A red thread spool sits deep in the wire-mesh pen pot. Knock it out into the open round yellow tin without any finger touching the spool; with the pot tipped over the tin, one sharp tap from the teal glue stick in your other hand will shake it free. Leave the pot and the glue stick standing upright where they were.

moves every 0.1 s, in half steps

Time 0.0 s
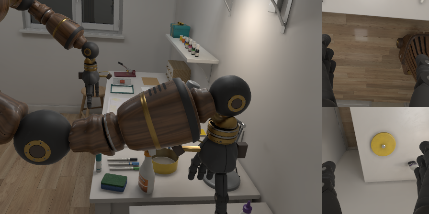C523 R536601370500600500488500599126t500425645i523574647m500574647r477574647e454565359 L429629555500600500513500401126t500576645i523426647m500426647r477426647e358522557

hold
Li500498499r500498499
Li500490495r500490495
Li500486493r500486493
Li500481489r500481489
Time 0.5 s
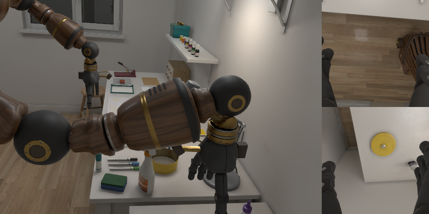C523 R536601370500600500487500599126t500425645i523574647m500574647r477574647e454565359 L429629555500600500513500401126t500576645i523415641m500426647r477415641e358522557

Li500485491r500485491
Li500488492r500488492
Li500491493r500491493
hold
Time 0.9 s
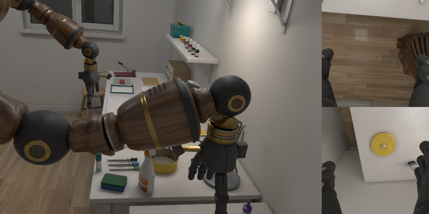C523 R536601370500600500487500599126t500425645i523574647m500574647r477574647e454565359 L429629556500600500513500401126t500576645i523400631m500426647r477400631e358522557

Rt500501500i500499500m500499500r500499500 Lt500499500m500501500
R500498508503508506500t500509500i500491500m500491500r500491500 L506496494497506497500t500491500m500509500
R501498524508520514500t500512500i500488500m500488500r500488500 L514492486492514494500t500488500m500512500
R501496538515532521500t500511499i500489499m500489499r500489499 L523486481486524491500t500489500m500511500
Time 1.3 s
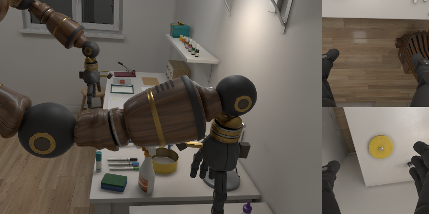C523 R536601372495600503495497600115t500432646i523565647m500565647r477565647e456562360 L431628554502600497508497400116t500568646i523398629m500435647r477398629e359522557

R495492549519542529500t500508499i500490499m500490499r500490499 L530482474482530487500t500491499m500511499
R488488554519546534500t500507500i500496500m500496500r500496500 L532480469480532485500t500493500m500509500e489522497
R482484553519548534500t500506500i500495500m500495500r500495500 L529478469480534485500t500494500m500504500
R478480552519548534500t500503500i500499500m500499500r500499500 L525478468479534484500t500497500m500501500
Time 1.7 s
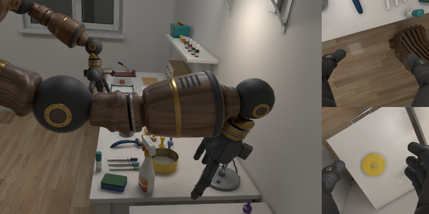C523 R533598386473593525536486592096t500442645i523556647m500556647r477556647e463549360 L439623546510597479478481404095t500558646i523398629m500445647r477398629e357526556

R476478550519548537500t500509502i500491501m500491501r500491501 L523476469481534483500t500491502i500503502m500523500r500503502
R476478550518546539500t500500499i500498500m500498500r500498500 L523474469482534481500t500500499i500499500m500502500r500499500
R478478549518544539500t500502499 L522474468482532481500t500498499
R481474549518544541500t500518499i500491500m500491500r500491500 L518474469479532481500
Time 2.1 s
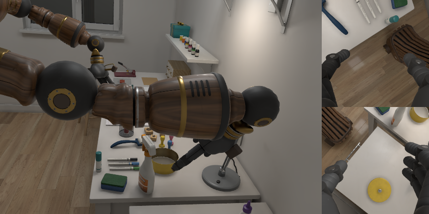C523 R528593397461580546566489575090t500445645i523552647m500552647r477552647e465542360 L443618540515592464455474414086t500556646i523398630m500452647r477398630e356529556

R481472546516542543500t500501500i500501500m500501500r500501500 L515474469481532480500
R482470545516540543500i500502500m500502500r500502500 L513472471482532478500
R481470543516538546500 L510470470482532478500
R484466541516536551500 L509470469481530477500
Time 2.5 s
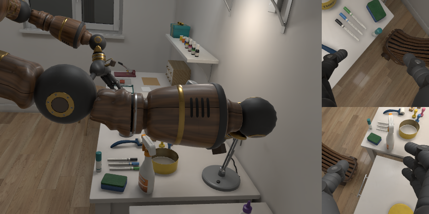C523 R523585409455556570587511548088t500447646i523552647m500552647r477552647e465544359 L447611532518581445429473435089t500555645i523398629m500448647r477398629e355535554

R485468539516532554500 L508470470481530477500
R487464535516528554500 L505470470481530477500
R484462532515524555500 L502468470481528477500
R484460527516518557500 L502468470482528476500
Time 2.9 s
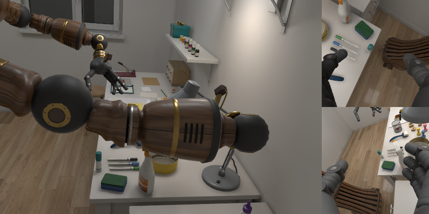C523 R520577417453527584584544533089t500446645i523552647m500552647r477552647e464548359 L448603525518569430412479457089t500555645i523398629m500448647r477398629e356540553

R483458522514514558500 L499468470482528476500
R484458518516510560500 L499466470481528474500
R483458514516506560500 L498466472481528474500
R483456508514500561500 L496470473483524477500
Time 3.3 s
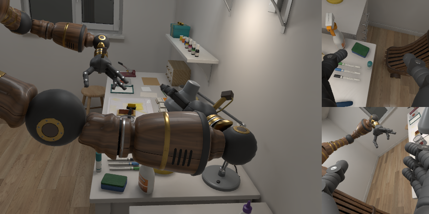C523 R517566421453496588558574535089t500446645i523552647m500552647r477552647e460555359 L448596518514555418402493479089t500555645i523398629m500448647r477398629e357546551

R483456503516496560500 L496476479488520481500
R484454501516492560500 L496484487492514489500
R484456498516486560500
R487458496517484558500 L499498499
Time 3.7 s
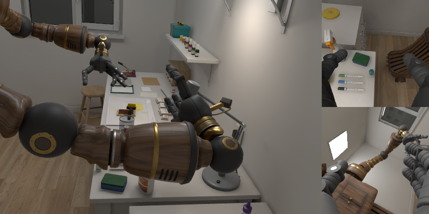C523 R514557421455468583523586545089t500446645i523552647m500552647r477552647e456562360 L447593516511550414401500488089t500555645i523398629m500448647r477398629e358550550

R489460494519482557500
R493460493519480557500
R496462493519476557500
R497468494517478550500
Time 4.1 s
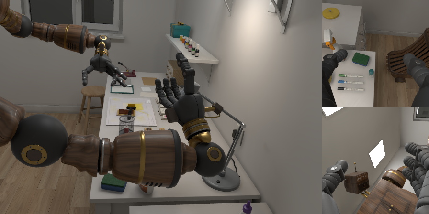C523 R513548419464439571477579557089t500446645i523552647m500552647r477552647e450570363 L447593516511550414401500487089t500555645i523398629m500448647r477398629e358550550

R500476494515482538500 L500500500
R501486496509488524500
R500494500504496510500
R500498500
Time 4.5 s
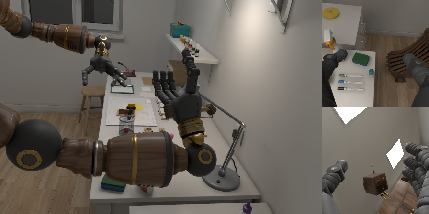C523 R513544418471428563457568559089t500446645i523552647m500552647r477552647e447574365 L447593516511550414401500487089t500555645i523398629m500448647r477398629e358550550

hold
hold
R500502500 L499502499
R500508500e500510500 L499508499e499506501
R499516499e499522501 L500518500e499514501
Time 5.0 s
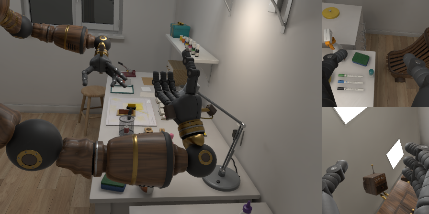C523 R513544418471428563457568559089t500446645i523552647m500552647r477552647e447574365 L447593516511550414401500487089t500555645i523398629m500448647r477398629e358551550

R499526499e497530500 L500526500e499524501
R500534500e500534500 L500532500e500532500
R500542500e500538500 L500540500e500540500
R500546500e501538501 L500548500e500548497
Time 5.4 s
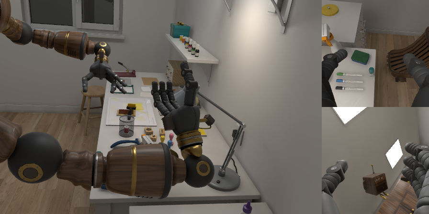C523 R513551418471428563458568559089t500446645i523552647m500552647r477552647e447582365 L447600516511550414401500487089t500555645i523398629m500448647r477398629e358558550

R500550500e503538500 L500552500e500552494
R500544500e500540500 L500544500e500546497
R500540500e500540500 L500540500e500542500
R499540499e500540500 L500540500e500540500
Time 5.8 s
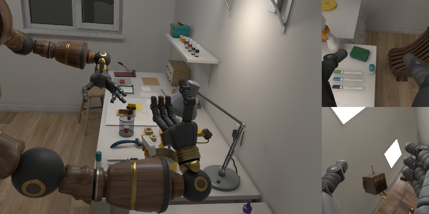C523 R513563418471428563458569559089t500446645i523552647m500552647r477552647e447591365 L447612516511550414401500487089t500555645i523398629m500448647r477398629e358569549

R499538499e499542501 L499538499e499538501
R500538500e499542501 L499538499e499538501
R500540500e500542500 L500540500e500540500
R499542501e500542500 L500542500e500542500
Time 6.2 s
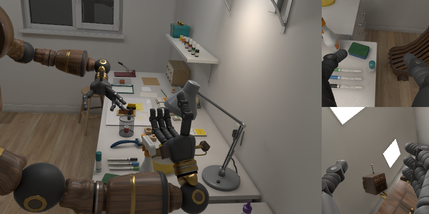C523 R513572418471428563458568559089t500446645i523552647m500552647r477552647e447600365 L447621516511550414401500487089t500555645i523398629m500448647r477398629e358578549

R500540500e499542501 L500540500e500540500
R500540500e500542500 L500540500e500540500
R499542499e500542500 L500542500e500542500
R499540499e499542501 L500540500e499538501
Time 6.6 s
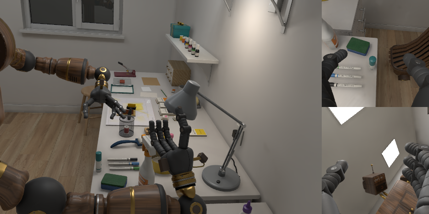C523 R513582418471428563458569559089t500446645i523552647m500552647r477552647e447610365 L447631516511550414401500487089t500555645i523398629m500448647r477398629e358588549

R500540500e500542500 L500540500e499538501
R500540500e500542500 L499540499e499540501
R500542500e500542500 L499544499e499544499
R499542499e500542500 L500542500e500542500
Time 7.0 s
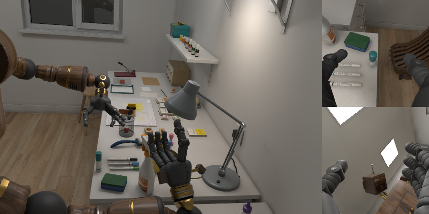C523 R513591418471428563458568559089t500446645i523552647m500552647r477552647e447619365 L447641516511550414401500487089t500555645i523398629m500448647r477398629e358597549

R499540499e499542501 L500538500e500538500
R500538500e499540501 L500538500e500538500
R500538500e500540500 L500540500e500540500
R499540501e499542501 L500540500e500540500
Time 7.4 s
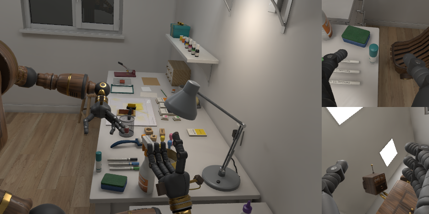C523 R513600418471428563458568559089t500446645i523552647m500552647r477552647e447628365 L447650516511550414401500487089t500555645i523398629m500448647r477398629e358606549

R499540501e499542501 L500540500e499540501
R499540499e500542500 L500540500e499538501
R499534499e499542499 L499534499e499532504
R500526500e497542500 L499526499e498524507
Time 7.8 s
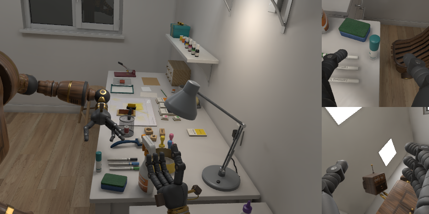C523 R513609418471428563458569559089t500446645i523552647m500552647r477552647e447638365 L447658516511550414401500487089t500555645i523398629m500448647r477398629e358615549

R500518500e499528501 L500518500e499518504
R499510499 L500510500
R499502499
hold
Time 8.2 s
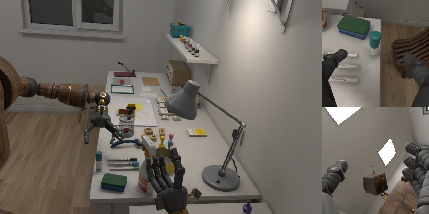C523 R513612418471428563458568559089t500446645i523552647m500552647r477552647e447641365 L447661516511550414401500487089t500555645i523398629m500448647r477398629e358618550

hold
hold
L503510483t500491500m500508500
L505522465t500488500m500512500
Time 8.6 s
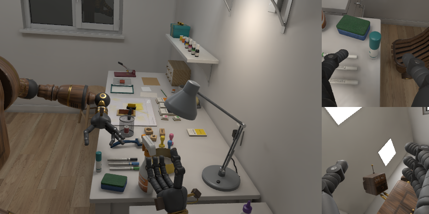C523 R513612418471428563458569559089t500446645i523552647m500552647r477552647e447641365 L448663513511550414401499487082t500551645i523398629m500452647r477398629e358619549

L506526455t500489500m500512500
L506526455t500493500m500512500
L504524460t500495500m500512500
L503518469t500495500m500512500
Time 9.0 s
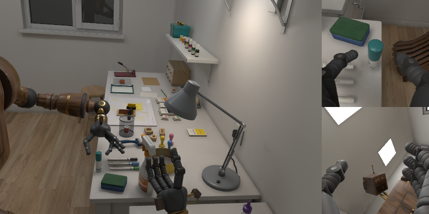C523 R513612418471428563458569559089t500446645i523552647m500552647r477552647e447641365 L449667505511550414401500487061t500543645i523398629m500465647r477398629e358628544

L503512477t500492500m500512500
L502508484t500489500m500512500
L500504492t500488500m500513500
Lt500488500m500511500
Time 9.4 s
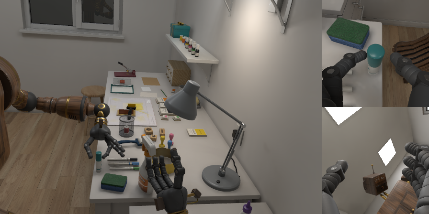C523 R513612418471428563458569559089t500446645i523552647m500552647r477552647e447641365 L449669501511550414401500487033t500531645i523398629m500481647r477398629e358632542

Lt500487500m500506500
Lt500487500m500503500
Lt500498499m500505498
Lt500495497i500503503m500515494r500503503
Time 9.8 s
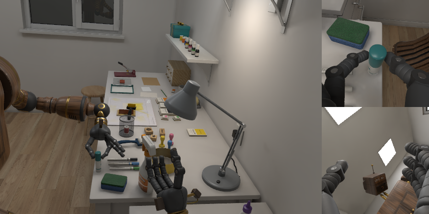C523 R513612418471428563458569559089t500446645i523552647m500552647r477552647e447641365 L449669501511550414401500487021t500522646i523398629m500483647r477398629e358632542

L500498500t500490495i500506505m500524489r500506505
L501488499t500485494i500506505m500525488r500506505
L506472497499498499500i500506505m500523489r500506505
L511452495497496497500i500506505r500506505
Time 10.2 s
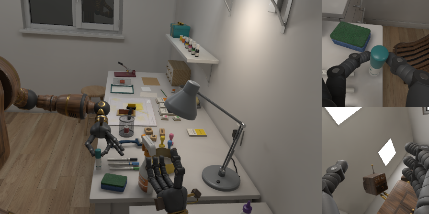C523 R513612418471428563458569559089t500446645i523552647m500552647r477552647e447641365 L450665501512549414401500486018t500523644i523404635m500487646r477404635e358630543

L517434489497496497500i500507505r500507505
L530418482493494496500i500507505r500507505
L543406475490490496500i500506504r500506504
L547402471489486494500i500506504r500506504
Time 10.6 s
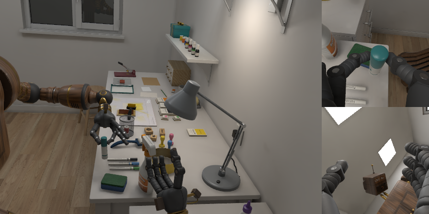C523 R513612418471428563458568559089t500446645i523552647m500552647r477552647e447641365 L458646496519545412402502480018t500523644i523412640m500487646r477412640e361624547

L550404468487486493500
L550408466485486493500
L550410457483484494500
L549418444480484494500i500499499r500499499
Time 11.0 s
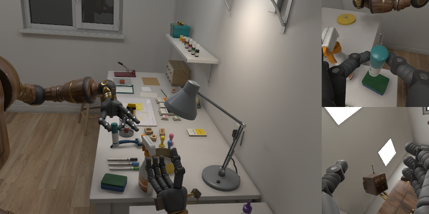C523 R513612418471428563458569559089t500446645i523552647m500552647r477552647e447641365 L468628489529535411405504470018t500523644i523415643m500487646r477415643e368625547

L549428433477484494500
L550438422473484495500i500500499r500500499
L550446413473484495500i500502501r500502501
L551452412472484497500i500504502r500504502
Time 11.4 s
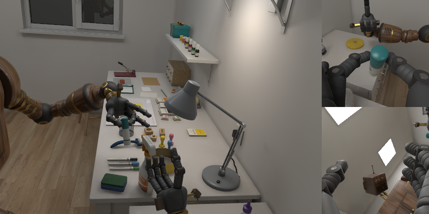C523 R513612418471428563458569559089t500446645i523552647m500552647r477552647e447641365 L481612469542515410409500458018t500523644i523416642m500487646r477416642e380641534

L553454413470484495500i500505502r500505502
L552454416472484497500
L554454420472482499500i500503501r500503501
L557454423472482499500
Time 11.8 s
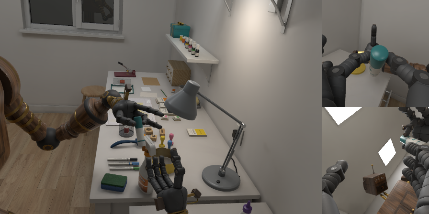C523 R513612418471428563458569559089t500446645i523552647m500552647r477552647e447641365 L494601451553494415415490448018t500523644i523421644m500487646r477421644e395658507

L555456425472482499500
L548460434475484500500
L536464446480486500500
L522478468489490503500
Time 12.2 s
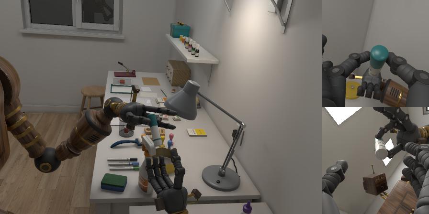C523 R513612418471428563457568559089t500446645i523552647m500552647r477552647e447641365 L504592438562479424421480441018t500523644i523421644m500487646r477421644e405663477

L507492487496496501500
L500500500
hold
hold
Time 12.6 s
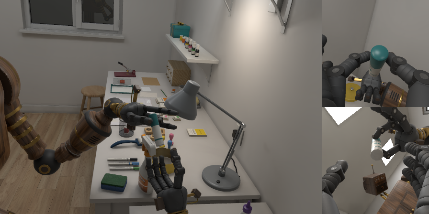C523 R513612418471428563458569559089t500446645i523552647m500552647r477552647e447641365 L504592437562479425422480441018t500523644i523421644m500487646r477421644e406663473

hold
R491486514501498499500t500507500i500495500m500495500r500495500
R484472529503496497500t500513500i500489500m500489500r500489500
R481466535i500489500m500489500r500489500
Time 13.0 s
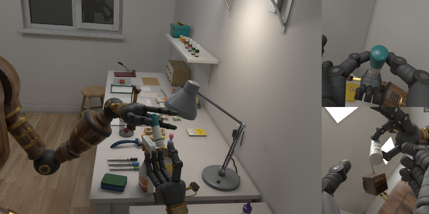C523 R511608422469427561457568559074t500454646i523546647m500546647r477546647e446642368 L504592437562479425422480441018t500523644i523421644m500487646r477421644e406663473

R482466534503498500500i500489500m500489500r500488500
R485474522i500488500m500488500r500488500
R493484513t500504500i500488500m500488500r500488500
R497492506t500507500i500488500m500488500r500488500
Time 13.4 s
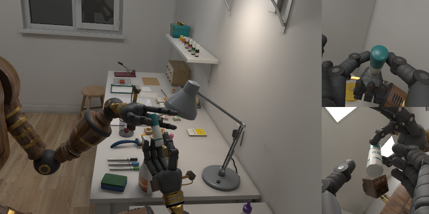C523 R509603426469427560457568560058t500459646i523534647m500534647r477533647e444643371 L504592437562479425422480441018t500523644i523421644m500487646r477421644e406663474

Rt500511500i500488500m500488500r500488500
Rt500512500i500487500m500487500r500487500
Rt500513500i500487500m500487500r500488500
Rt500514499i500494499m500494499r500494499
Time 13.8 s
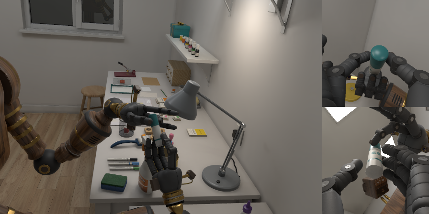C523 R509603427469427560457568560028t500472646i523517647m500517647r477517647e443643372 L504592437562479425422480441018t500523644i523421644m500487646r477421644e406663474

Rt500514499i500495499m500495499r500495499
Rt500504498i500498499r500498499
Rt500507496i500495498m500493497r500495498
Rt500513494i500492497m500488496r500492497 Li500501501m500518492r500501501
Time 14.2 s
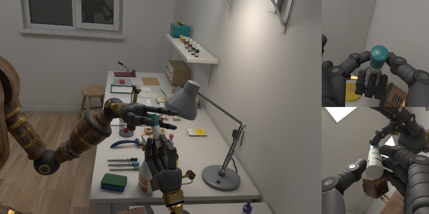C523 R509603427469427560457568560021t500479644i523513645m500517647r477513645e443643372 L504592437562479425422480441018t500523644i523421645m500487646r477421645e406663474

Rt500514494m500488496 Lt500494500i500502501m500509498r500502501
Rt500514494i500493498m500486495r500493498 Lt500515506i500503501m500486505r500503501
Rt500513495m500484495 Lt500538505i500503501m500464505r500503501
Rt500512496m500482494 Lt500546500i500503501m500449501r500503501
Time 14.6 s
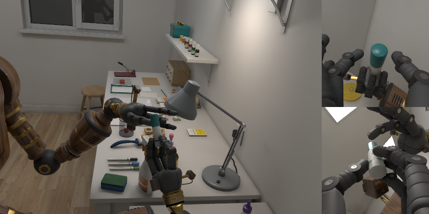C523 R509603427469427560457568560019t500482643i523506643m500519647r477506643e443643372 L504592437562479425422480441045t500536650i523424646m500473651r477424646e406663473

Ri500498500r500498500 Lt500537496m500460498
Rm500480493 Lt500523495m500475496
Lt500512496m500485495
Lt500505498m500491497
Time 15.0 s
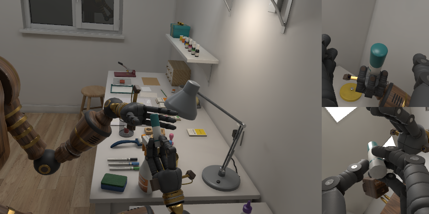C523 R509603427469427560457568560019t500483643i523504643m500519648r477504643e443643372 L504592437562479425422480441125t500573646i523426646m500430648r477426646e406663474

Ri500499500m500479492r500499500 L499500501t500503498
L490502513t500502499
L478508529500498500500
L462518553500494503500
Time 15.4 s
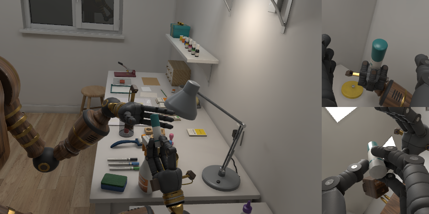C523 R509603426469427560457568560019t500483643i523503643m500519648r477503643e443643372 L501593442564479426423480440126t500575645i523426646m500426647r477426646e403664479

L451526573503488509500
L459536581507472519500
L472544583508456526500
L480546583509448527500
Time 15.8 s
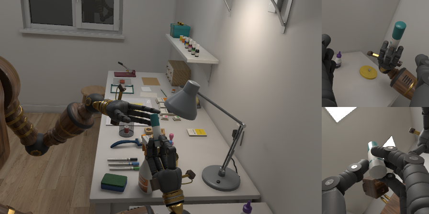C523 R509603427469427560457568560019t500483643i523503643m500519648r477503643e443643372 L493603461582495443444473422126t500575645i523426646m500426647r477426646e385663503

L486548586509446527500
Rt500511497i500499500m500478492r500499500 L488548597507446527500
L488548606505444526500
L485548609505444523500
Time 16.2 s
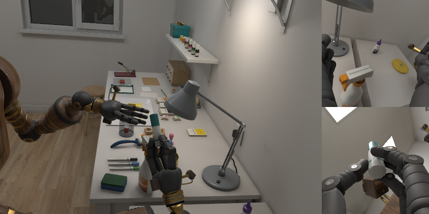C523 R509603427469427560457568560019t500482644i523503643m500518648r477503643e443643372 L491612480596513475480470407126t500575645i523426646m500426647r477426646e371656519

Rt500513496i500499500m500478492r500499500 L481550607504446521500
L480552606504446521500
Rt500511496i500500501m500481493r500500501 L477552606504448518500
Rt500508498i500502501m500482494r500502501 L474554606504450518500
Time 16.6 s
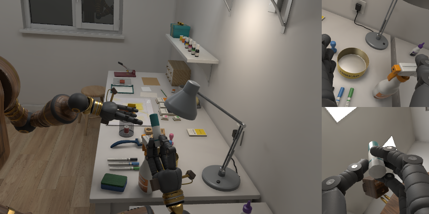C523 R509603426469427560457568560019t500482644i523502644m500519648r477502644e443643372 L486626507594529518526474407126t500575645i523426646m500426647r477426646e363650527

Rt500505499i500503501m500483494r500503501 L470558604502450520500
Rt500503499i500504501m500485495r500504501 L468560603501452518500
Rt500502499i500504501m500487496r500504501 L467564601503454517500
Rt500502499i500504502m500489497r500504502 L464566598503454517500
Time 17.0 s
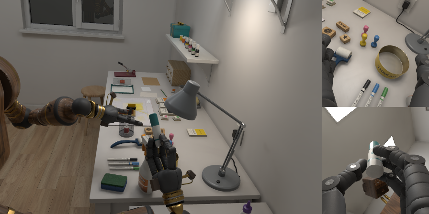C523 R509603427469427560457568560020t500479645i523506645m500517648r477506645e443643372 L478639529578540548559481421126t500575645i523426646m500426647r477426646e359647530

Rt500504498i500502501m500488496r500502501 L463568597503456517500
Rt500509497i500499500m500487496r500499500 L464568596503458517500
Rt500513496i500497499m500486495r500497499 L463570594503458517500
Rt500514495i500496498m500485494r500496498 L462570593503458517500
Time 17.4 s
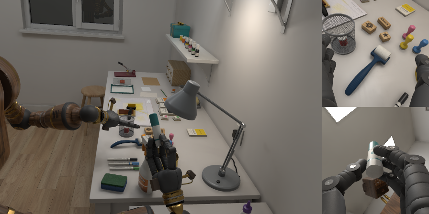C523 R509603427469427560457568560019t500480645i523506645m500516648r477506645e443643372 L470655551553548570582491444126t500575645i523426646m500426647r477426646e358648529

L462566590504460516500
Rt500510497i500499500m500486495r500499500 L465556576503466511500
Rt500508498i500501501r500501501 L472540557501474510500
L485520531500484506500
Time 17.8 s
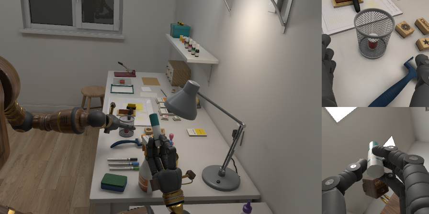C523 R509603427469427560457568560020t500480645i523505645m500517648r477505645e443643372 L463665566533550580593499462126t500575645i523426646m500426647r477426646e360650527

Rt500507498i500501500m500486495r500501500 L494506508
Rt500506498i500502500m500487495r500502500 L499500499
Rt500504499i500503501m500489496r500503501
hold
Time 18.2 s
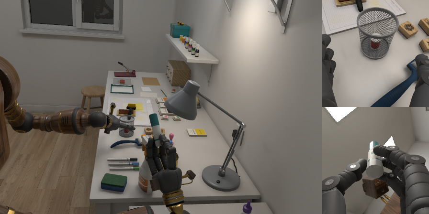C523 R509603426469427560457568560020t500479645i523506645m500517648r477506645e443643372 L463666567530550581594500465126t500575645i523426646m500426647r477426646e360650527

Rt500506498i500501500m500487495r500501500
Rt500508497i500499499m500486495r500499499 L505506511t500491500i500509500m500508500r500509500
L516516534t500488500i500513500m500512500r500513500
Rt500510497i500498500m500486495r500498500 L522524551t500489500i500512500m500511500r500512500
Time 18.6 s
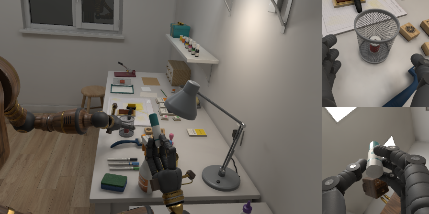C523 R509603426469427560457568560020t500479645i523507645m500516648r477507645e443643372 L465669572530550581594500465112t500566645i523437647m500436647r477437647e362650527

Rt500513495i500497499m500484494r500497499 L524530557t500492500i500511500m500511500r500511500
Rt500514495i500497499m500483494r500497499 L520530553t500493500i500512500m500511500r500512500
Rt500513496 L515524541t500494500i500512500m500511500r500512500
Rt500511496m500484494 L512516530t500494500i500511500m500511500r500511500
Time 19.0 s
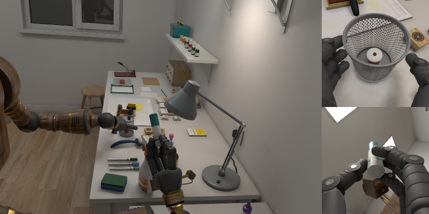C523 R509603427469427560457568560019t500481645i523504644m500517648r477504644e443643372 L469675583530550581594500465091t500558646i523451647m500449647r477451647e366650527

Rt500509497i500501500m500485494r500501500 L508512520t500493500i500505500m500511500r500505500
Rt500507498i500502501m500485495r500502501 L503506511t500492499i500505500m500504500r500505500
Rt500505499m500486495 L500502503t500490499i500505500m500504500r500505500
Ri500502501r500502501 Lt500490500i500504500m500503500r500504500
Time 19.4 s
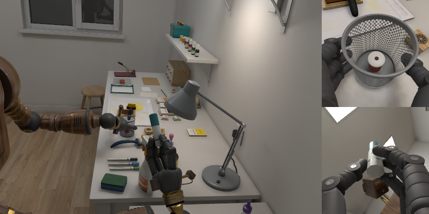C523 R509603427469427560457568560020t500480645i523505645m500517648r477505645e443643372 L470676585530550581594500465076t500550645i523457647m500456647r477457647e367650527

Rm500487496 Lt500493500i500505500m500506500r500505500
Rt500505498i500502501m500488496r500502501 Lt500480499i500511499m500514499r500512499
Rt500504499i500502501m500490497r500502501 Lt500466493i500518497m500521497r500520497
Rt500503499i500502501r500502501 Lt500463492i500518497m500522496r500521497
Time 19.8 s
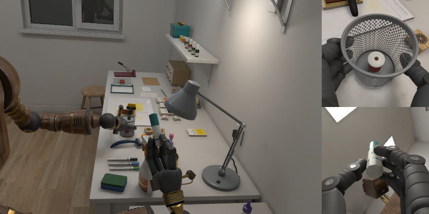C523 R509603427469427560457568560020t500479646i523507646m500517648r477507646e443643372 L470676585531550581594500465072t500547645i523461646m500458647r477459647e367650527

Lt500462491i500520497m500524496r500523496
Rm500491497 Lt500467493i500518497m500522496r500521497
R503504503494502497500t500505498m500491497 L501492499t500473495i500515498m500519497r500518497
R507514510486506491500t500506498m500490497 L503480497499502499500t500475497i500513499m500518498r500516498
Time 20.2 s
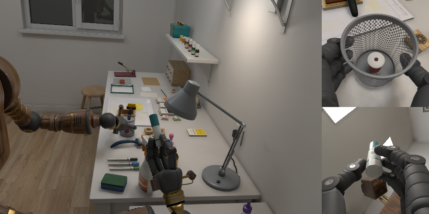C523 R509604427468429563459570558020t500478645i523508646m500516648r477508646e444643371 L470675584531551581594499465072t500547645i523461647m500458647r477459647e367650527

R511526514478510488500t500507498m500489496 L510462490493504496500t500477497i500512499m500516498r500515498
R515536521469512485500t500508497i500499499r500499499 L519444479486506491500t500478498i500511499r500514499
R518540524465514481500t500509497i500498499m500488495r500498499 L530434462478510485500t500479498i500510499m500515498r500513499
R519540526465514481500 L541440444469514482500
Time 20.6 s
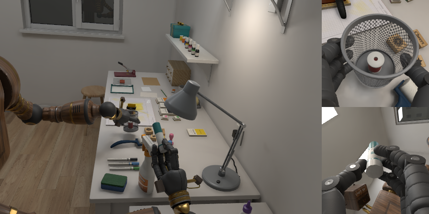C523 R513613433467450580474586543020t500479645i523507645m500516648r477507645e447640369 L476664578540558571591487460072t500548645i523461647m500458647r477459647e367643534

R522544526464514482500t500511497i500498499m500486495r500498499 L548452432465518481500
R522542526462514481500t500512496i500497499m500485495r500497499 L551462429464518480500
R522542526464514480500t500512496 L551472426462518478500
R522544529464514480500i500499500m500485495r500499500 L549480427461520479500
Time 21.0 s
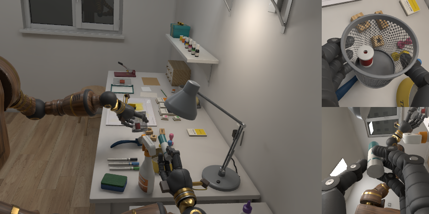C523 R518623439471479594491598519019t500480645i523504644m500517648r477504644e450636367 L488657561558567546580461455072t500548645i523461647m500458647r477459647e370639538

R523544530464512480500t500508497i500501500m500486495r500501500 L547486430461520482500
R525542529465512481500t500506498i500502501m500487495r500502501 L544488430461520482500
R525544529465514481500t500504499i500503501m500488496r500503501 L542490431459520484500
R525544529464514480500t500504499 L541490433459520484500
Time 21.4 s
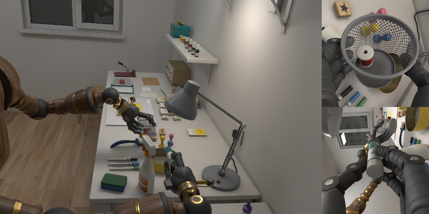C523 R524634446480509597506599492020t500479645i523506645m500517648r477506645e452633370 L498654545571568516568438460072t500548645i523461647m500458647r477459647e373638538

R522540526466510482500 L541490430459518484500
R518532522472508485500m500487495 L541492430459516481500
R512522513482506490500 L544492427459514481500
R504508504493504496500 L545494423459512481500
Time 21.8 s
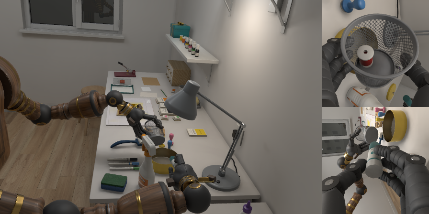C523 R528641450486528595515596474020t500479645i523507645m500516648r477507645e452631373 L506653531579560490556422472072t500548645i523461647m500458647r477459647e378643533

R500500500499502499500t500508498i500499500r500499500 L548496415459512481500
Rt500509497m500487495 L548500406459512481500
L544504405461510482500
R499498501 L537508409464508482500
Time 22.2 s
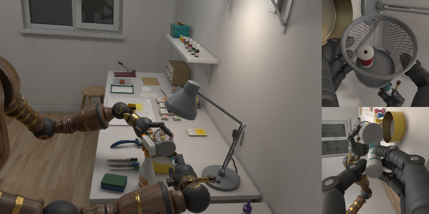C523 R528641450488528595515595473020t500479645i523506645m500516648r477506645e452632374 L517652510585541467542409495072t500548645i523461647m500458647r477459647e386653520

Rt500508498m500488496 L528506426471506487500
L518504449480504491500
Rt500507498i500501500 L509502472489504494500
Rt500506498m500489496r500501500 L500500489
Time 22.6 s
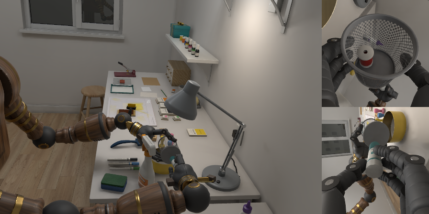C523 R528641450487528595515595474020t500479646i523506645m500516648r477506645e452632374 L522654497586528458535407509072t500548645i523461647m500458647r477459647e389658510

Rt500505498
Ri500501500
Rt500507498m500488496
Rt500510497i500499500m500487496r500499500
Rt500513496i500497499m500485495r500497499 L499500501497500500500
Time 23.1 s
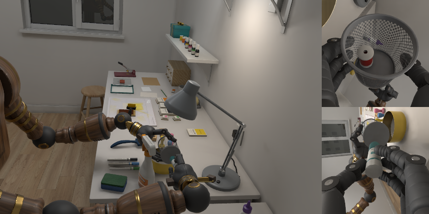C523 R528641450487528595515595474020t500479645i523507645m500516648r477507645e452632374 L522653497586528458535407509072t500548645i523461647m500458647r477459647e389658510

R499500499501502499500 L497508506482500498500
R497502508t500511496m500486494 L494514511468500498500
R490516559501502499500t500507497i500501500m500487495r500501500 L494510508476500498500
R484530613t500505499i500502501m500488496r500502501
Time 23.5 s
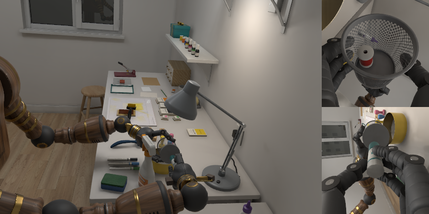C523 R527643455489527596515595474020t500480645i523505644m500517648r477505644e451632377 L521655498586520454534409524072t500548645i523461647m500458647r477459647e387658511

R482532617t500503499i500503501m500489496r500503501 L499500501496500499500
R495502518t500505499i500501501m500488496r500502501 L498496507484500498500
R510474412 L497492508475500497500
R517466373t500507498m500487496r500499500 L498488510469500497500
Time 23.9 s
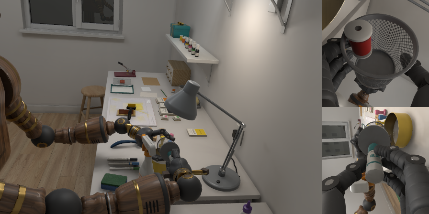C523 R526644460489528595515595474020t500478646i523507646m500516648r477507645e451631379 L521655500587513452533412534072t500548645i523461647m500458647r477459647e387658512

R509476417501500501500m500489497 L497488514462500495500
R500490475t500506498r500501500 L497490523458500494500
Rt500505498i500501500m500490497 L497498520472500497500
Rm500491497 L498498507490500498500
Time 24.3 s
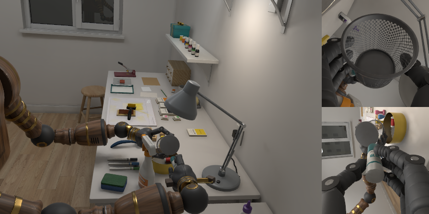C523 R528641450489527596515595474020t500478646i523507646m500516648r477507645e451633373 L521653504587498450530423556072t500548645i523461647m500458647r477459647e387658513

Rt500504498i500502500m500492497
Rt500506498i500501500m500490496
Rt500509497i500498499m500488495r500498499
Rt500514496i500496499m500486495r500496499
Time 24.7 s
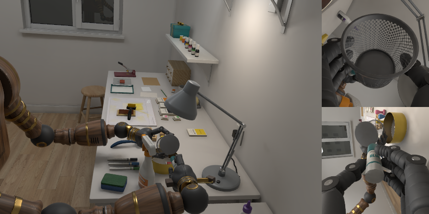C523 R528641450489527596515596475020t500478645i523508645m500515648r477508645e451633373 L521653504587497451530423557072t500548645i523461647m500458647r477459647e386658512

R499500501t500517494i500494498m500485494r500495498 L499500501
R499498501m500484494
Rt500512496i500499500m500485495r500499500
R497498500t500507498i500502501m500486495r500502501 L496498501
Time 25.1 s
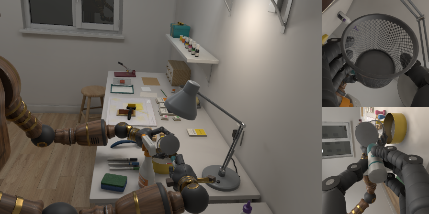C523 R528641450489527596515596474019t500481645i523503644m500518648r477503644e451633374 L521653504587497450530423557072t500548645i523461647m500458647r477459647e386658513

Rt500504499i500503501m500487495r500503501
R497498500t500502499i500504501m500488496r500504501
R499494496504498501500t500502499i500504501m500489497 L501494504504500501500
R496482487513496507500t500502499m500490497r500503501 L498484516510500504500
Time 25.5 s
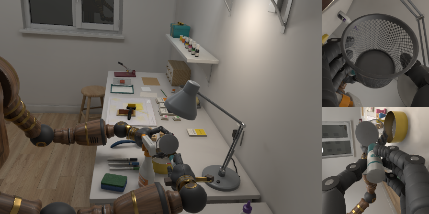C523 R527641450488526596514596476020t500479645i523507645m500517648r477507645e451634374 L520652505587498451530423556072t500548645i523461647m500458647r477459647e386657513

R488466479520494512500t500505498i500501500m500489496r500501500 L487478535524500510500
R476454473527490516500t500510497i500498500m500488496r500498500 L473482559539498518500
R472448471531488518500t500514495i500496498m500486494r500496498 L463494577550496524500
R472448474532488519500t500516494i500495498m500484494r500495498 L460504583555496525500
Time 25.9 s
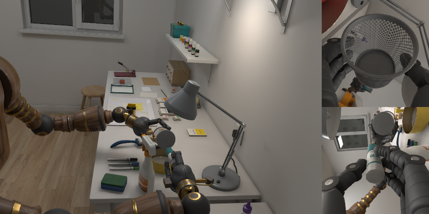C523 R523631445480506598504600495019t500479645i523506645m500516648r477506645e451635370 L515650517586523455540415534072t500548645i523461647m500458647r477459647e382649526

R474452473532488519500t500514495m500484494 L462506581555494525500
R475452471532486519500t500511496i500499500m500485495r500499500 L462508578555494525500
R478450471532486519500t500509497 L462506576555494525500
R476452473531488518500t500507498i500502501m500485495r500502501 L460502574555492525500
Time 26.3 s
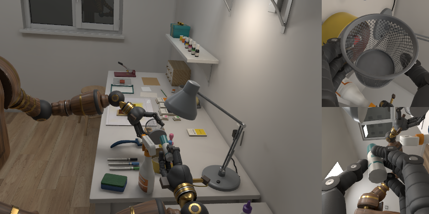C523 R517620438472479594489598519019t500481645i523504644m500518648r477504644e450638367 L506653535580554475556417499072t500548645i523461647m500458647r477459647e376638537

R476452473531488518500t500506498m500486495 L458502574553490526500
R476452473532486519500t500505499i500502501m500487495r500503501 L455504574555488525500
R478452474532486519500t500504499i500502501m500487496 L455504574553488524500
R478454474532486516500i500502501m500488496r500502501 L452506574553488524500
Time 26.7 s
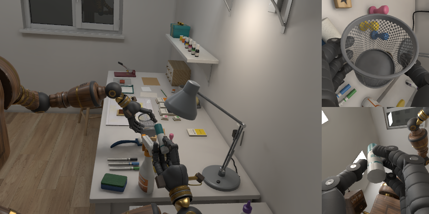C523 R512609432468453582473588539020t500480645i523505645m500517648r477506645e447641367 L496654553568572508572435473072t500548645i523461647m500458647r477459647e373632542

R481458477528488515500t500504499 L448512573555486525500
R485466481524490513500m500489497r500501501 L445518570555484525500
R490478487517492509500m500490497 L444524568553484524500
R496488493i500502501 L441532568555484522500
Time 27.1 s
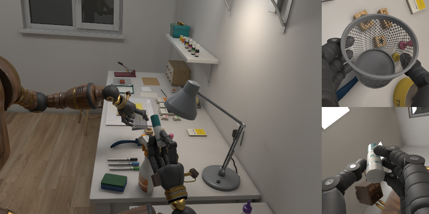C523 R509601428468437571462577551020t500479646i523507645m500516648r477507646e444643369 L486657568554573542583461461072t500548645i523461647m500458647r477459647e370633542

Rt500504499m500491497r500501500 L441542563552484522500
R499498501t500503499m500492497 L444552554548484521500
Ri500501500r500502500 L454554542538486516500
Rt500503499i500501500m500492498 L468552525525492512500
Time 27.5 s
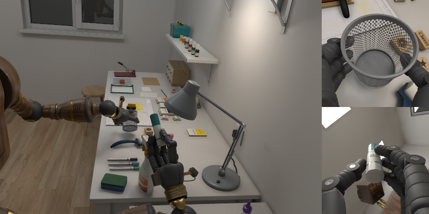C523 R509600427467436570461576551020t500478646i523508646m500516648r477508646e444643369 L472667583535557574592491463072t500548645i523461647m500458647r477459647e366642535

Rt500505498m500492497r500501500 L480546511515496507500
Rt500508497i500499499m500490496r500498499 L489536505510498504500
R500500500t500510497i500497499m500489496r500497499 L493526501506498503500
Rt500512496i500496498m500487495r500496499 L497518497
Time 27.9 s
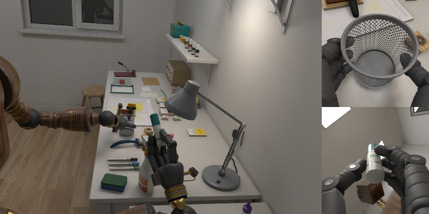C523 R509601427467436570461576551020t500479645i523508646m500516648r477508645e444643369 L469675585531552580594498465072t500548645i523461647m500458647r477459647e366648530

R499498499t500515495i500495498m500485495r500495499 L500510497501500501500
Rt500513496i500497499r500497499
Rt500510496i500499500m500486495
Rt500506498i500502501m500487495r500502500 L499502501
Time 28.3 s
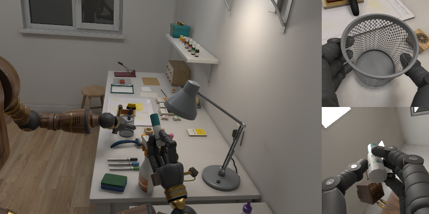C523 R509600427467436570461576551019t500481645i523504644m500518649r477504644e444643369 L469676585531551580594499465072t500548645i523461647m500458647r477459647e366649528

Rt500504499i500503501m500488496r500503501
Rt500503499i500503501r500503501
Rt500503499i500503501m500489496r500503501
R500498500t500503499m500490497r500502501
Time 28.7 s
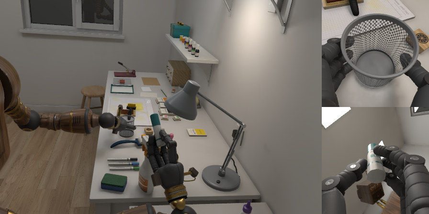C523 R509600427467436570461576551020t500479645i523507645m500517648r477507645e444643369 L469676585531551580594499465072t500548645i523461647m500458647r477459647e366649529

Rt500504499m500488496 L497502500
Rt500508498i500499500m500487496r500499500
Rt500510497i500498499m500487495r500498499
L504502499
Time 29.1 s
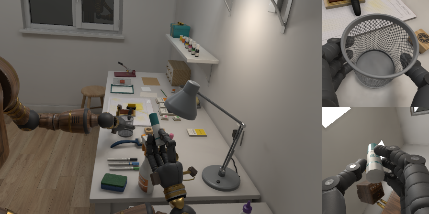C523 R508600427467436570461576551020t500479645i523507645m500516648r477507645e444643369 L468676585531551580594499465072t500548645i523461647m500458647r477459647e365649529

Rt500508498m500488496 L507502499t500483499i500505500r500507499
Lt500489502i500500501m500508501r500502501
Lt500502504i500479502m500493503r500480502
Lt500518503i500451492m500482502r500461496
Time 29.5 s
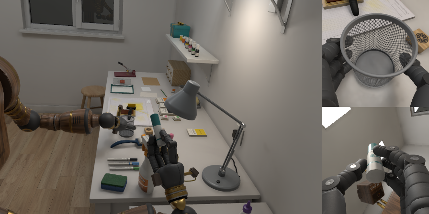C523 R509600427467436570461576551020t500479646i523506645m500516648r477506645e444643369 L469676585531551580594499465075t500547646i523455648m500455648r477453648e366649528

R497500503 L497502503t500527499i500449486m500472499r500447483
Lt500524497i500467487r500465486
Lt500514497i500484490m500486497r500482489
Li500489491r500491493
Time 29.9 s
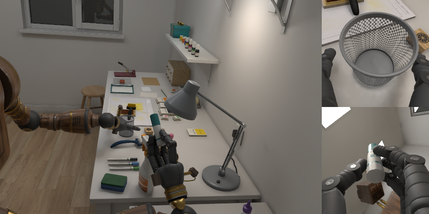C523 R509600427467436570461576551020t500479646i523506645m500516648r477506645e444643369 L469677585531551580594499465126t500573646i523404635m500428647r477405635e366649528

Li500495496m500498499r500493494
Rt500506498i500501501r500501501 L496496496t500497499i500494495m500504500r500494496
Rt500505498m500489496 L489482474t500489499m500512500
Rt500504499i500502501m500490497r500502501 L481466449t500489499m500512500
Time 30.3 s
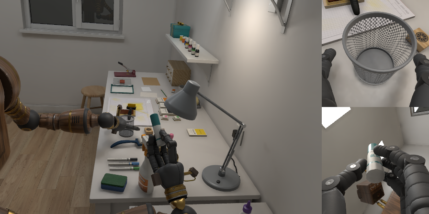C523 R509600427467436570461576551020t500479646i523507645m500516648r477507645e444643369 L468675583531551580594499465120t500570646i523399630m500432647r477397629e364648529

R499498499t500503499m500491497 L475452422501504499500t500490499m500511499
L475444402500510497500t500492500m500509500
Rm500492498 L489448391500524494500t500493500m500504500
Rt500505498m500491497 L505456387502538490500t500497501m500505501
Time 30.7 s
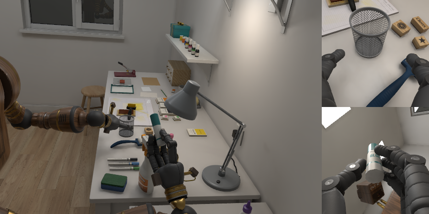C523 R509600427467436570461576551020t500478646i523508646m500516648r477508646e444643369 L464664562540550577590497456097t500559645i523398629m500444647r477397629e357648529

Rt500506498m500490497 L512462386503548486500t500490502i500502502m500525500r500503502
Rm500490496r500499500 L512466386503554486500t500499500i500500499m500501500r500501500
Rt500508498i500499500m500489496 L512468386503556486500t500499499r500499499
L513468384500554486500i500498498m500489499
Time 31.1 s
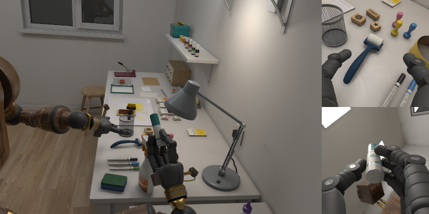C523 R509600427467436570461576551020t500478645i523508646m500516648r477508646e444643369 L467656536571543556565490425087t500556646i523400632m500451648r477399630e346643531

Ri500499499m500489496r500499499 L516466384499554487500t500500499i500498498
Rt500507498 L520462386499556487500
Rt500506498m500490496 L527454390500554486500
Ri500501500r500501500 L533448396499552484500
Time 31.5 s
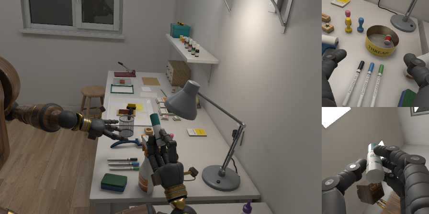C523 R509600427467436570461576551020t500479645i523507645m500516648r477506645e444643369 L472648510591535523530486406091t500556645i523401633m500446647r477397629e342641532

R500500497t500507498i500500501m500488496 L536438402497552483500i500497498
Rt500509497i500499500r500499500 L537428409498550480500
Rt500510497m500487496 L538418416496544479500i500496496
R500498500m500487495 L537412420495540477500
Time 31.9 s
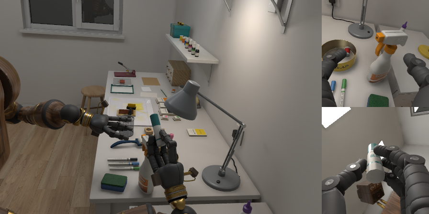C523 R509600427467436570461576551020t500479645i523506645m500517648r477506645e444643369 L480632489597522489493482402091t500555645i523399631m500446647r477397629e349644531

Rt500508498m500487496 L533410421492540477500i500498498
Rt500506498m500488496r500501500 L528410423490540479500
Rt500504498i500501500m500489496 L527412418488542479500
Rt500504499i500502501m500490497r500502501 L527418416486544480500
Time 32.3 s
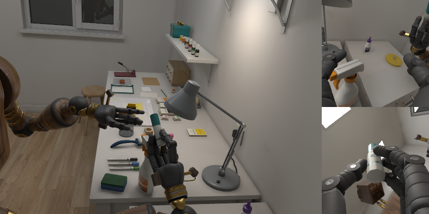C523 R509600427467436570461576551020t500479645i523506645m500517648r477506645e444643369 L486613471591505459461479410091t500555645i523397629m500446647r477397629e365655520

Rt500504499 L530426416485548479500
Rt500507498i500499500m500488496r500499500 L531434417483550477500
Rt500510497m500487495 L531444431485544479500
Rt500509497m500488495 L529456447486536483500
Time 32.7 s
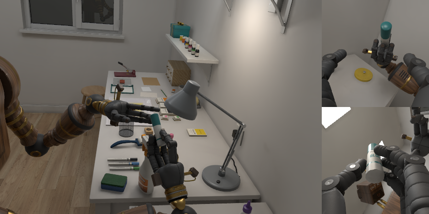C523 R509600427467436570461576551020t500479645i523507646m500516648r477507646e444643369 L491599454574488433433478429091t500555645i523397629m500446647r477397629e387664500

Rt500507498m500489496 L519474468490524490500
Rt500506498i500501500r500501500
Rt500505498m500490496 L497496500
Rt500505499m500490497 L500500500
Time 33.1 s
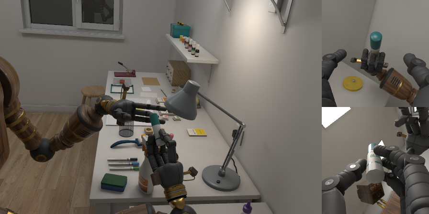C523 R508600427467436570461576551020t500479645i523507645m500516648r477507645e444643369 L494595449563479425422480441091t500555645i523397629m500446647r477397629e393664494

R501500499t500506498m500488496 L504500496499500499500t500498500m500502500
Rt500510497i500498499m500487495r500498499 L510498487497498497500t500489500m500511500
L516494476494498497500t500488500m500512500
L522490468493498496500m500512500
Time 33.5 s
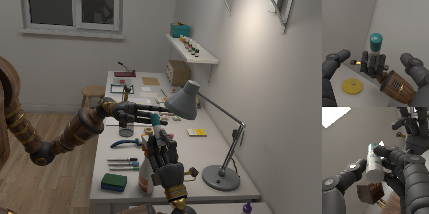C523 R509600427467436570461576551020t500479645i523506645m500516648r477506645e444643369 L496595447563477425422479441080t500550645i523397629m500452647r477397629e396665488

R500500500 L525490465494498494500t500494500m500512500
L522490471t500496500m500512500
L517490478t500495500m500512500
Rt500508498i500501501m500488496r500501501 L513494485t500492500m500512500
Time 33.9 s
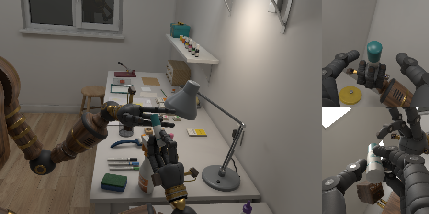C523 R509600427467436570461576551020t500479645i523506645m500516648r477505645e444643369 L502592439563473427422480441056t500542645i523397629m500468647r477397629e401665475

Rt500507498 L509494489t500489500m500512500
L504496493t500488500m500512500
Rt500506498m500489496 Lt500488500m500507500
Rt500505498i500501500r500501500 Lt500487500m500506500
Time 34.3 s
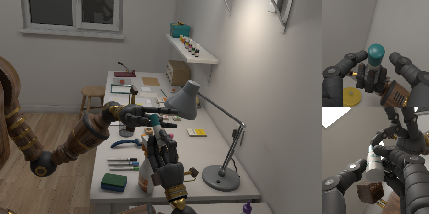C523 R509600427467436570461576551020t500479645i523507646m500516648r477507645e444643369 L503592438563473427422480441031t500530645i523397629m500481647r477397629e403664472

Rt500504499m500490497 Lt500487500m500505500
Lt500498499m500503499
Rt500507498m500489496 Lt500497498i500502502m500509496r500503502
Rt500509498i500499500m500488496r500499500 L499498499t500492496i500506505m500519492r500506505
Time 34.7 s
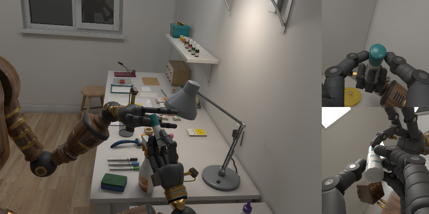C523 R509600427467436570461576551020t500478646i523507646m500516648r477507645e444643369 L503592437562473427422480441022t500523645i523398629m500484647r477398629e403664472

L500498503t500486494m500523489r500506505
Rt500505499m500493498 Li500506505m500521490r500506505
Rt500500499i500501500m500498500r500501500 Lt500485495i500506505m500523490r500506505
Rt500498500i500502500m500501500r500502500 Li500507505r500507505
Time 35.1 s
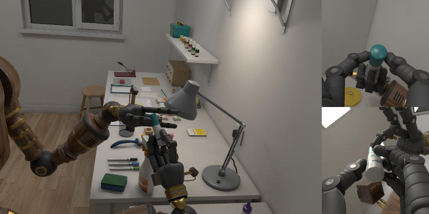C523 R509600427467436570461576551020t500479646i523507646m500517648r477507645e444643369 L503592438563473427422480441019t500522644i523404634m500486646r477404635e403664473

Rt500497500i500504500m500502499r500504500 Lt500486495i500507505r500507504
Rt500496500i500505500m500503499r500505500 Li500507504r500507504
Rt500494499i500510500m500508499r500510500 L500500497i500507504r500507504
Rt500487499i500520501m500514499r500520501 Li500506504r500507504
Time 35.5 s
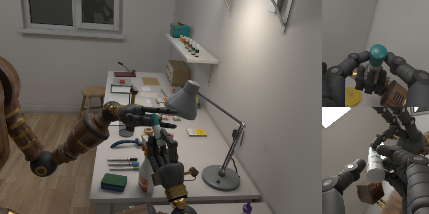C523 R509600427467436570461576551029t500474646i523512645m500521648r477512645e444643369 L503592438563473427422480441019t500522644i523414641m500486646r477414641e403664472

Rt500490499i500519501r500519501 Li500506503r500507504
Rt500495500 Lr500506503
hold
Rm500501500r500503500 Li500503501
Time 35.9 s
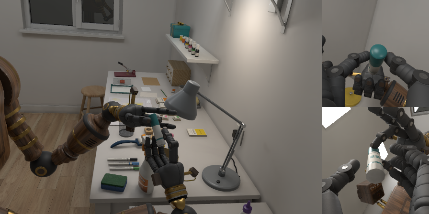C523 R509600427467436570461576551049t500466645i523531647m500532647r477531646e444643369 L503592438563473427422480441019t500522644i523420644m500486646r477421645e403664472

Ri500501500
R499504493i500501500 L494498506
R506518477 L487498518503502500500
R516530465 L477504533508506500500
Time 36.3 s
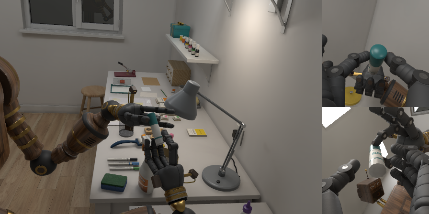C523 R509602425467436570461576551049t500466645i523532647m500532647r477532646e445643368 L501591440562474426422480441019t500522644i523422645m500486646r477422645e402664476

R522536459 L464516552517512500500
R518530466 L452530565524514499500
R506514483 L446540571527516499500
L443546571528518501500
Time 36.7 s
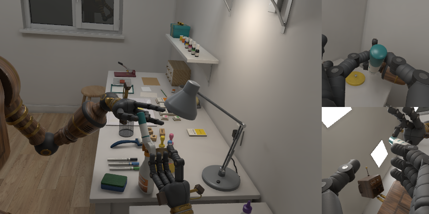C523 R513608418467436570461576551049t500466645i523532647m500532647r477532646e448641363 L492598453554487417416490446019t500522644i523422645m500486646r477422645e393659506

L446550574530518502500
L450550575531516503500
L452552583531516503500
L452554588530516505500
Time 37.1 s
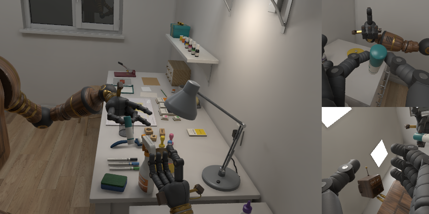C523 R513608418467436570461576551049t500466645i523532647m500532647r477532646e448641363 L480610470544509410410499456019t500522644i523422645m500486646r477422645e379642533

L450558587528516503500
L450564581528518503500
R499498499 L449574568527518505500
L450584557523516506500
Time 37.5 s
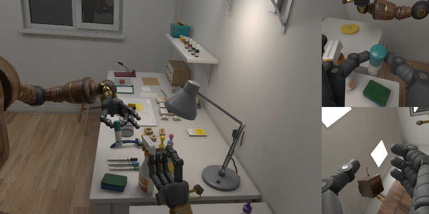C523 R513608418467436570461576551049t500466645i523532647m500532647r477532646e447641363 L469625488531529410405504468019t500522644i523422645m500486646r477422645e367625547

L448592547518516507500
R500500503 L447596537518516507500
L447598532518514507500
L446596530515514507500
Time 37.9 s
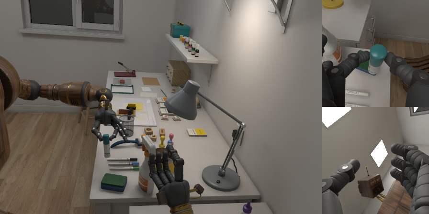C523 R513608419467436570461576551049t500466645i523532647m500532647r477532646e448641364 L457647497519543412402503480019t500522644i523422645m500486646r477422645e360620549

L453582526514512506500
L463564522511510506500
L477536514
L493510504503502500500
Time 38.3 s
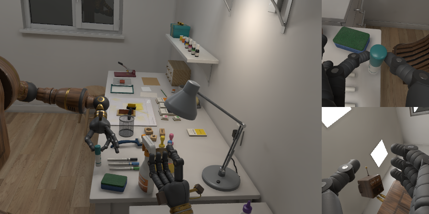C523 R513608419467436570461576551049t500466645i523532647m500532647r477532646e448641363 L449661502512549414401500487019t500522644i523422645m500486646r477422645e357622548

L500500500
L499498499
hold
R500498500
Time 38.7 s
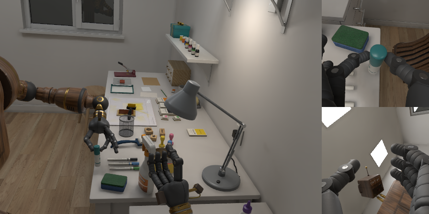C523 R512608419467436570461576551049t500466645i523532647m500532647r477532646e447641364 L448661502512550414401501487019t500522644i523422645m500486646r477422645e356622548

R503500497 L507506499501502501500
L509516497503500506500
L509520497504500507500
R499498499 L506522497504500504500
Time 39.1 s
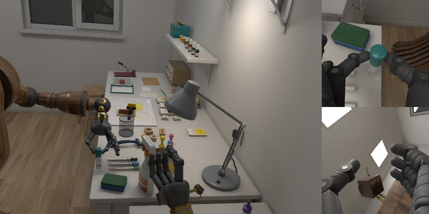C523 R513608418467436570461576551049t500466645i523532647m500532647r477532646e447641363 L450664502510552415401498487019t500522644i523422645m500486646r477422645e359629544

L504520499503500503500
L501516499
L500512500501500501500
R499500501 L499508501
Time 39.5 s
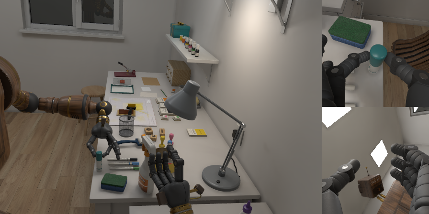C523 R513608418467436570461576551049t500466645i523532647m500532647r477532646e448641363 L451668501509553416401496487019t500522644i523422645m500486646r477422645e360633542

hold
R497498500 L497500500
hold
hold
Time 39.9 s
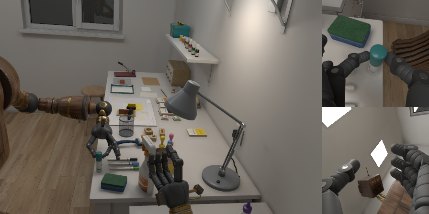C523 R513608418467436570461576551049t500466645i523532647m500532647r477532646e447641363 L451669501509554416401496488019t500522644i523422645m500486646r477422645e361633541

hold
hold
R500498503 Lt500491497m500515494
Lt500499499m500503499
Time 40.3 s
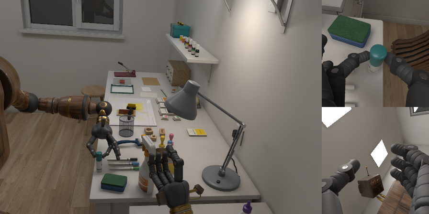C523 R513608418467436570461576551049t500466645i523532647m500532647r477532646e448641363 L451669501509554416401496487019t500522644i523422645m500486646r477422645e360633542

Lt500501500m500499500
Lt500502500m500498500
Lt500503500m500497500
L500500497t500506500i500496498m500492500r500496498
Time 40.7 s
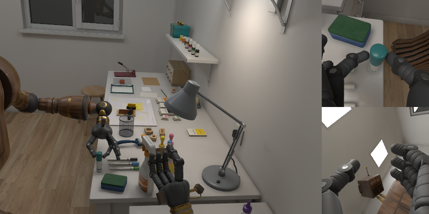C523 R513608419467436570461576551049t500466645i523532647m500532647r477532646e448641364 L451669501509554416401496487025t500526644i523422645m500482647r477422645e360633542

Lt500513501i500487493m500484500r500487493
Lt500510501i500486492r500484491
Lt500505500i500487492r500485490
Lt500501500i500489492r500488491
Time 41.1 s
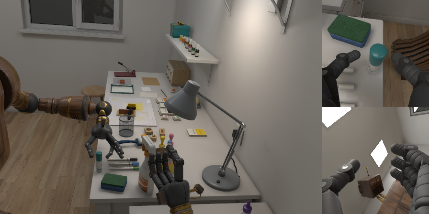C523 R513608419467436570461576551049t500466645i523532647m500532647r477532646e448641364 L450669501509554416401496487049t500535645i523406636m500468647r477405635e360634541

L499496504i500490493r500492493
L500490514r500495496
L499480531i500496497r500497498
L495466549
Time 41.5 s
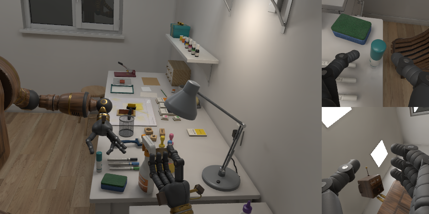C523 R513608418467436570461576551049t500466645i523532647m500532647r477532646e448641363 L450667505509554416401496487050t500535645i523398630m500467647r477398629e360630543

L492444561
L492418558
L494404539r500499499
L497410517
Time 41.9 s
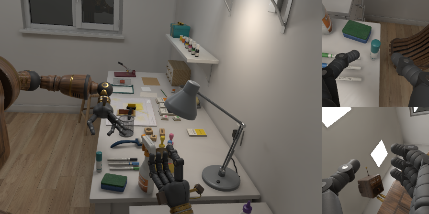C523 R513608419467436570461576551049t500466645i523532647m500532647r477532646e448641363 L449648517509554416401496487050t500535645i523398629m500467647r477399630e360610553

L497434503
L499466499r500498498
R497498500
hold
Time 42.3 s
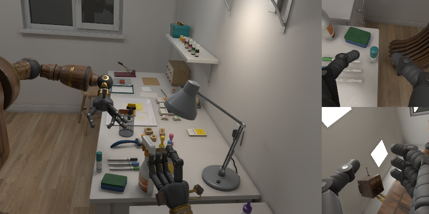C523 R513608418467436570461576551049t500466645i523532647m500532647r477532646e447641363 L449641517509554416401496488050t500535645i523398629m500467647r477399631e360597556

hold
hold
hold
hold
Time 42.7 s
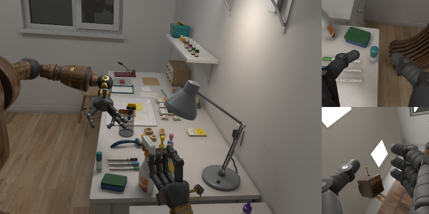C523 R513608418467436570461576551049t500466645i523532647m500532647r477532646e447641363 L449641517509554416401496487050t500535645i523398629m500467647r477399631e360597556

hold
hold
L501500499
hold
hold
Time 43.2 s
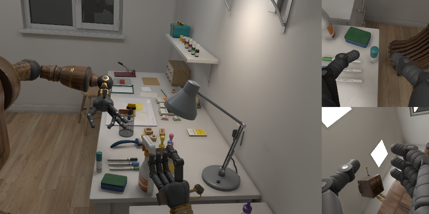C523 R513608418467436570461576551049t500466645i523532647m500532647r477532646e448641363 L449641517509553416401496487050t500535645i523398629m500467647r477399631e360598556

hold
hold
hold
hold
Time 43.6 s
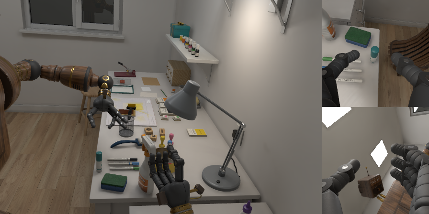C523 R513608418467436570461576551049t500466645i523532647m500532647r477532646e448641363 L450642517509554416401496487050t500535645i523398629m500467647r477399631e360598556

hold
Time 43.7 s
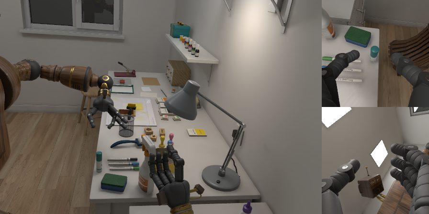C523 R513608419467436570461576551049t500466645i523532647m500532647r477532646e448641364 L449642517509554416401496487050t500535645i523398629m500467647r477399631e359598556

R497498500 L497498500
R501500499 L501500499
L504500499
hold
R499498499
hold
hold
hold
R499500501
hold
hold
R497498500
hold
hold
hold
hold
hold
hold
hold
L501500499
hold
hold
hold
hold
R499498499 L497498500
L501500499
R503500497 L504500499
hold
hold
hold
hold
hold
hold
R496498501
R496498501
L500498500
L501500501
R500500503 L499500501
R499498501
hold
hold
hold
L501500499
hold
hold
hold
hold
hold
L497498500
R496498499 L497498500
hold
L504500499
hold
hold
hold
hold
R500498500
R499498501
hold
hold
hold
R499500499 L499498499
R501500501 L500500500
L499500501
hold
hold
hold
hold
hold
L501498499
hold
R497500500 L497500500
hold
hold
R503500497
R504500496
hold
hold
hold
hold
hold
R497498503
hold
hold
hold
hold
hold
hold
hold
R500500500
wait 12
L497498500
R499498499
R501500499 L504500499
hold
hold
R499498499 L499498499
L499498499
R499500501 L497500500
hold
hold
hold
hold
R500500500
hold
hold
hold
hold
hold
hold
L500498500
hold
hold
hold
hold
hold
R501500501
L499500501
R499498501
hold
hold
R500500497
done
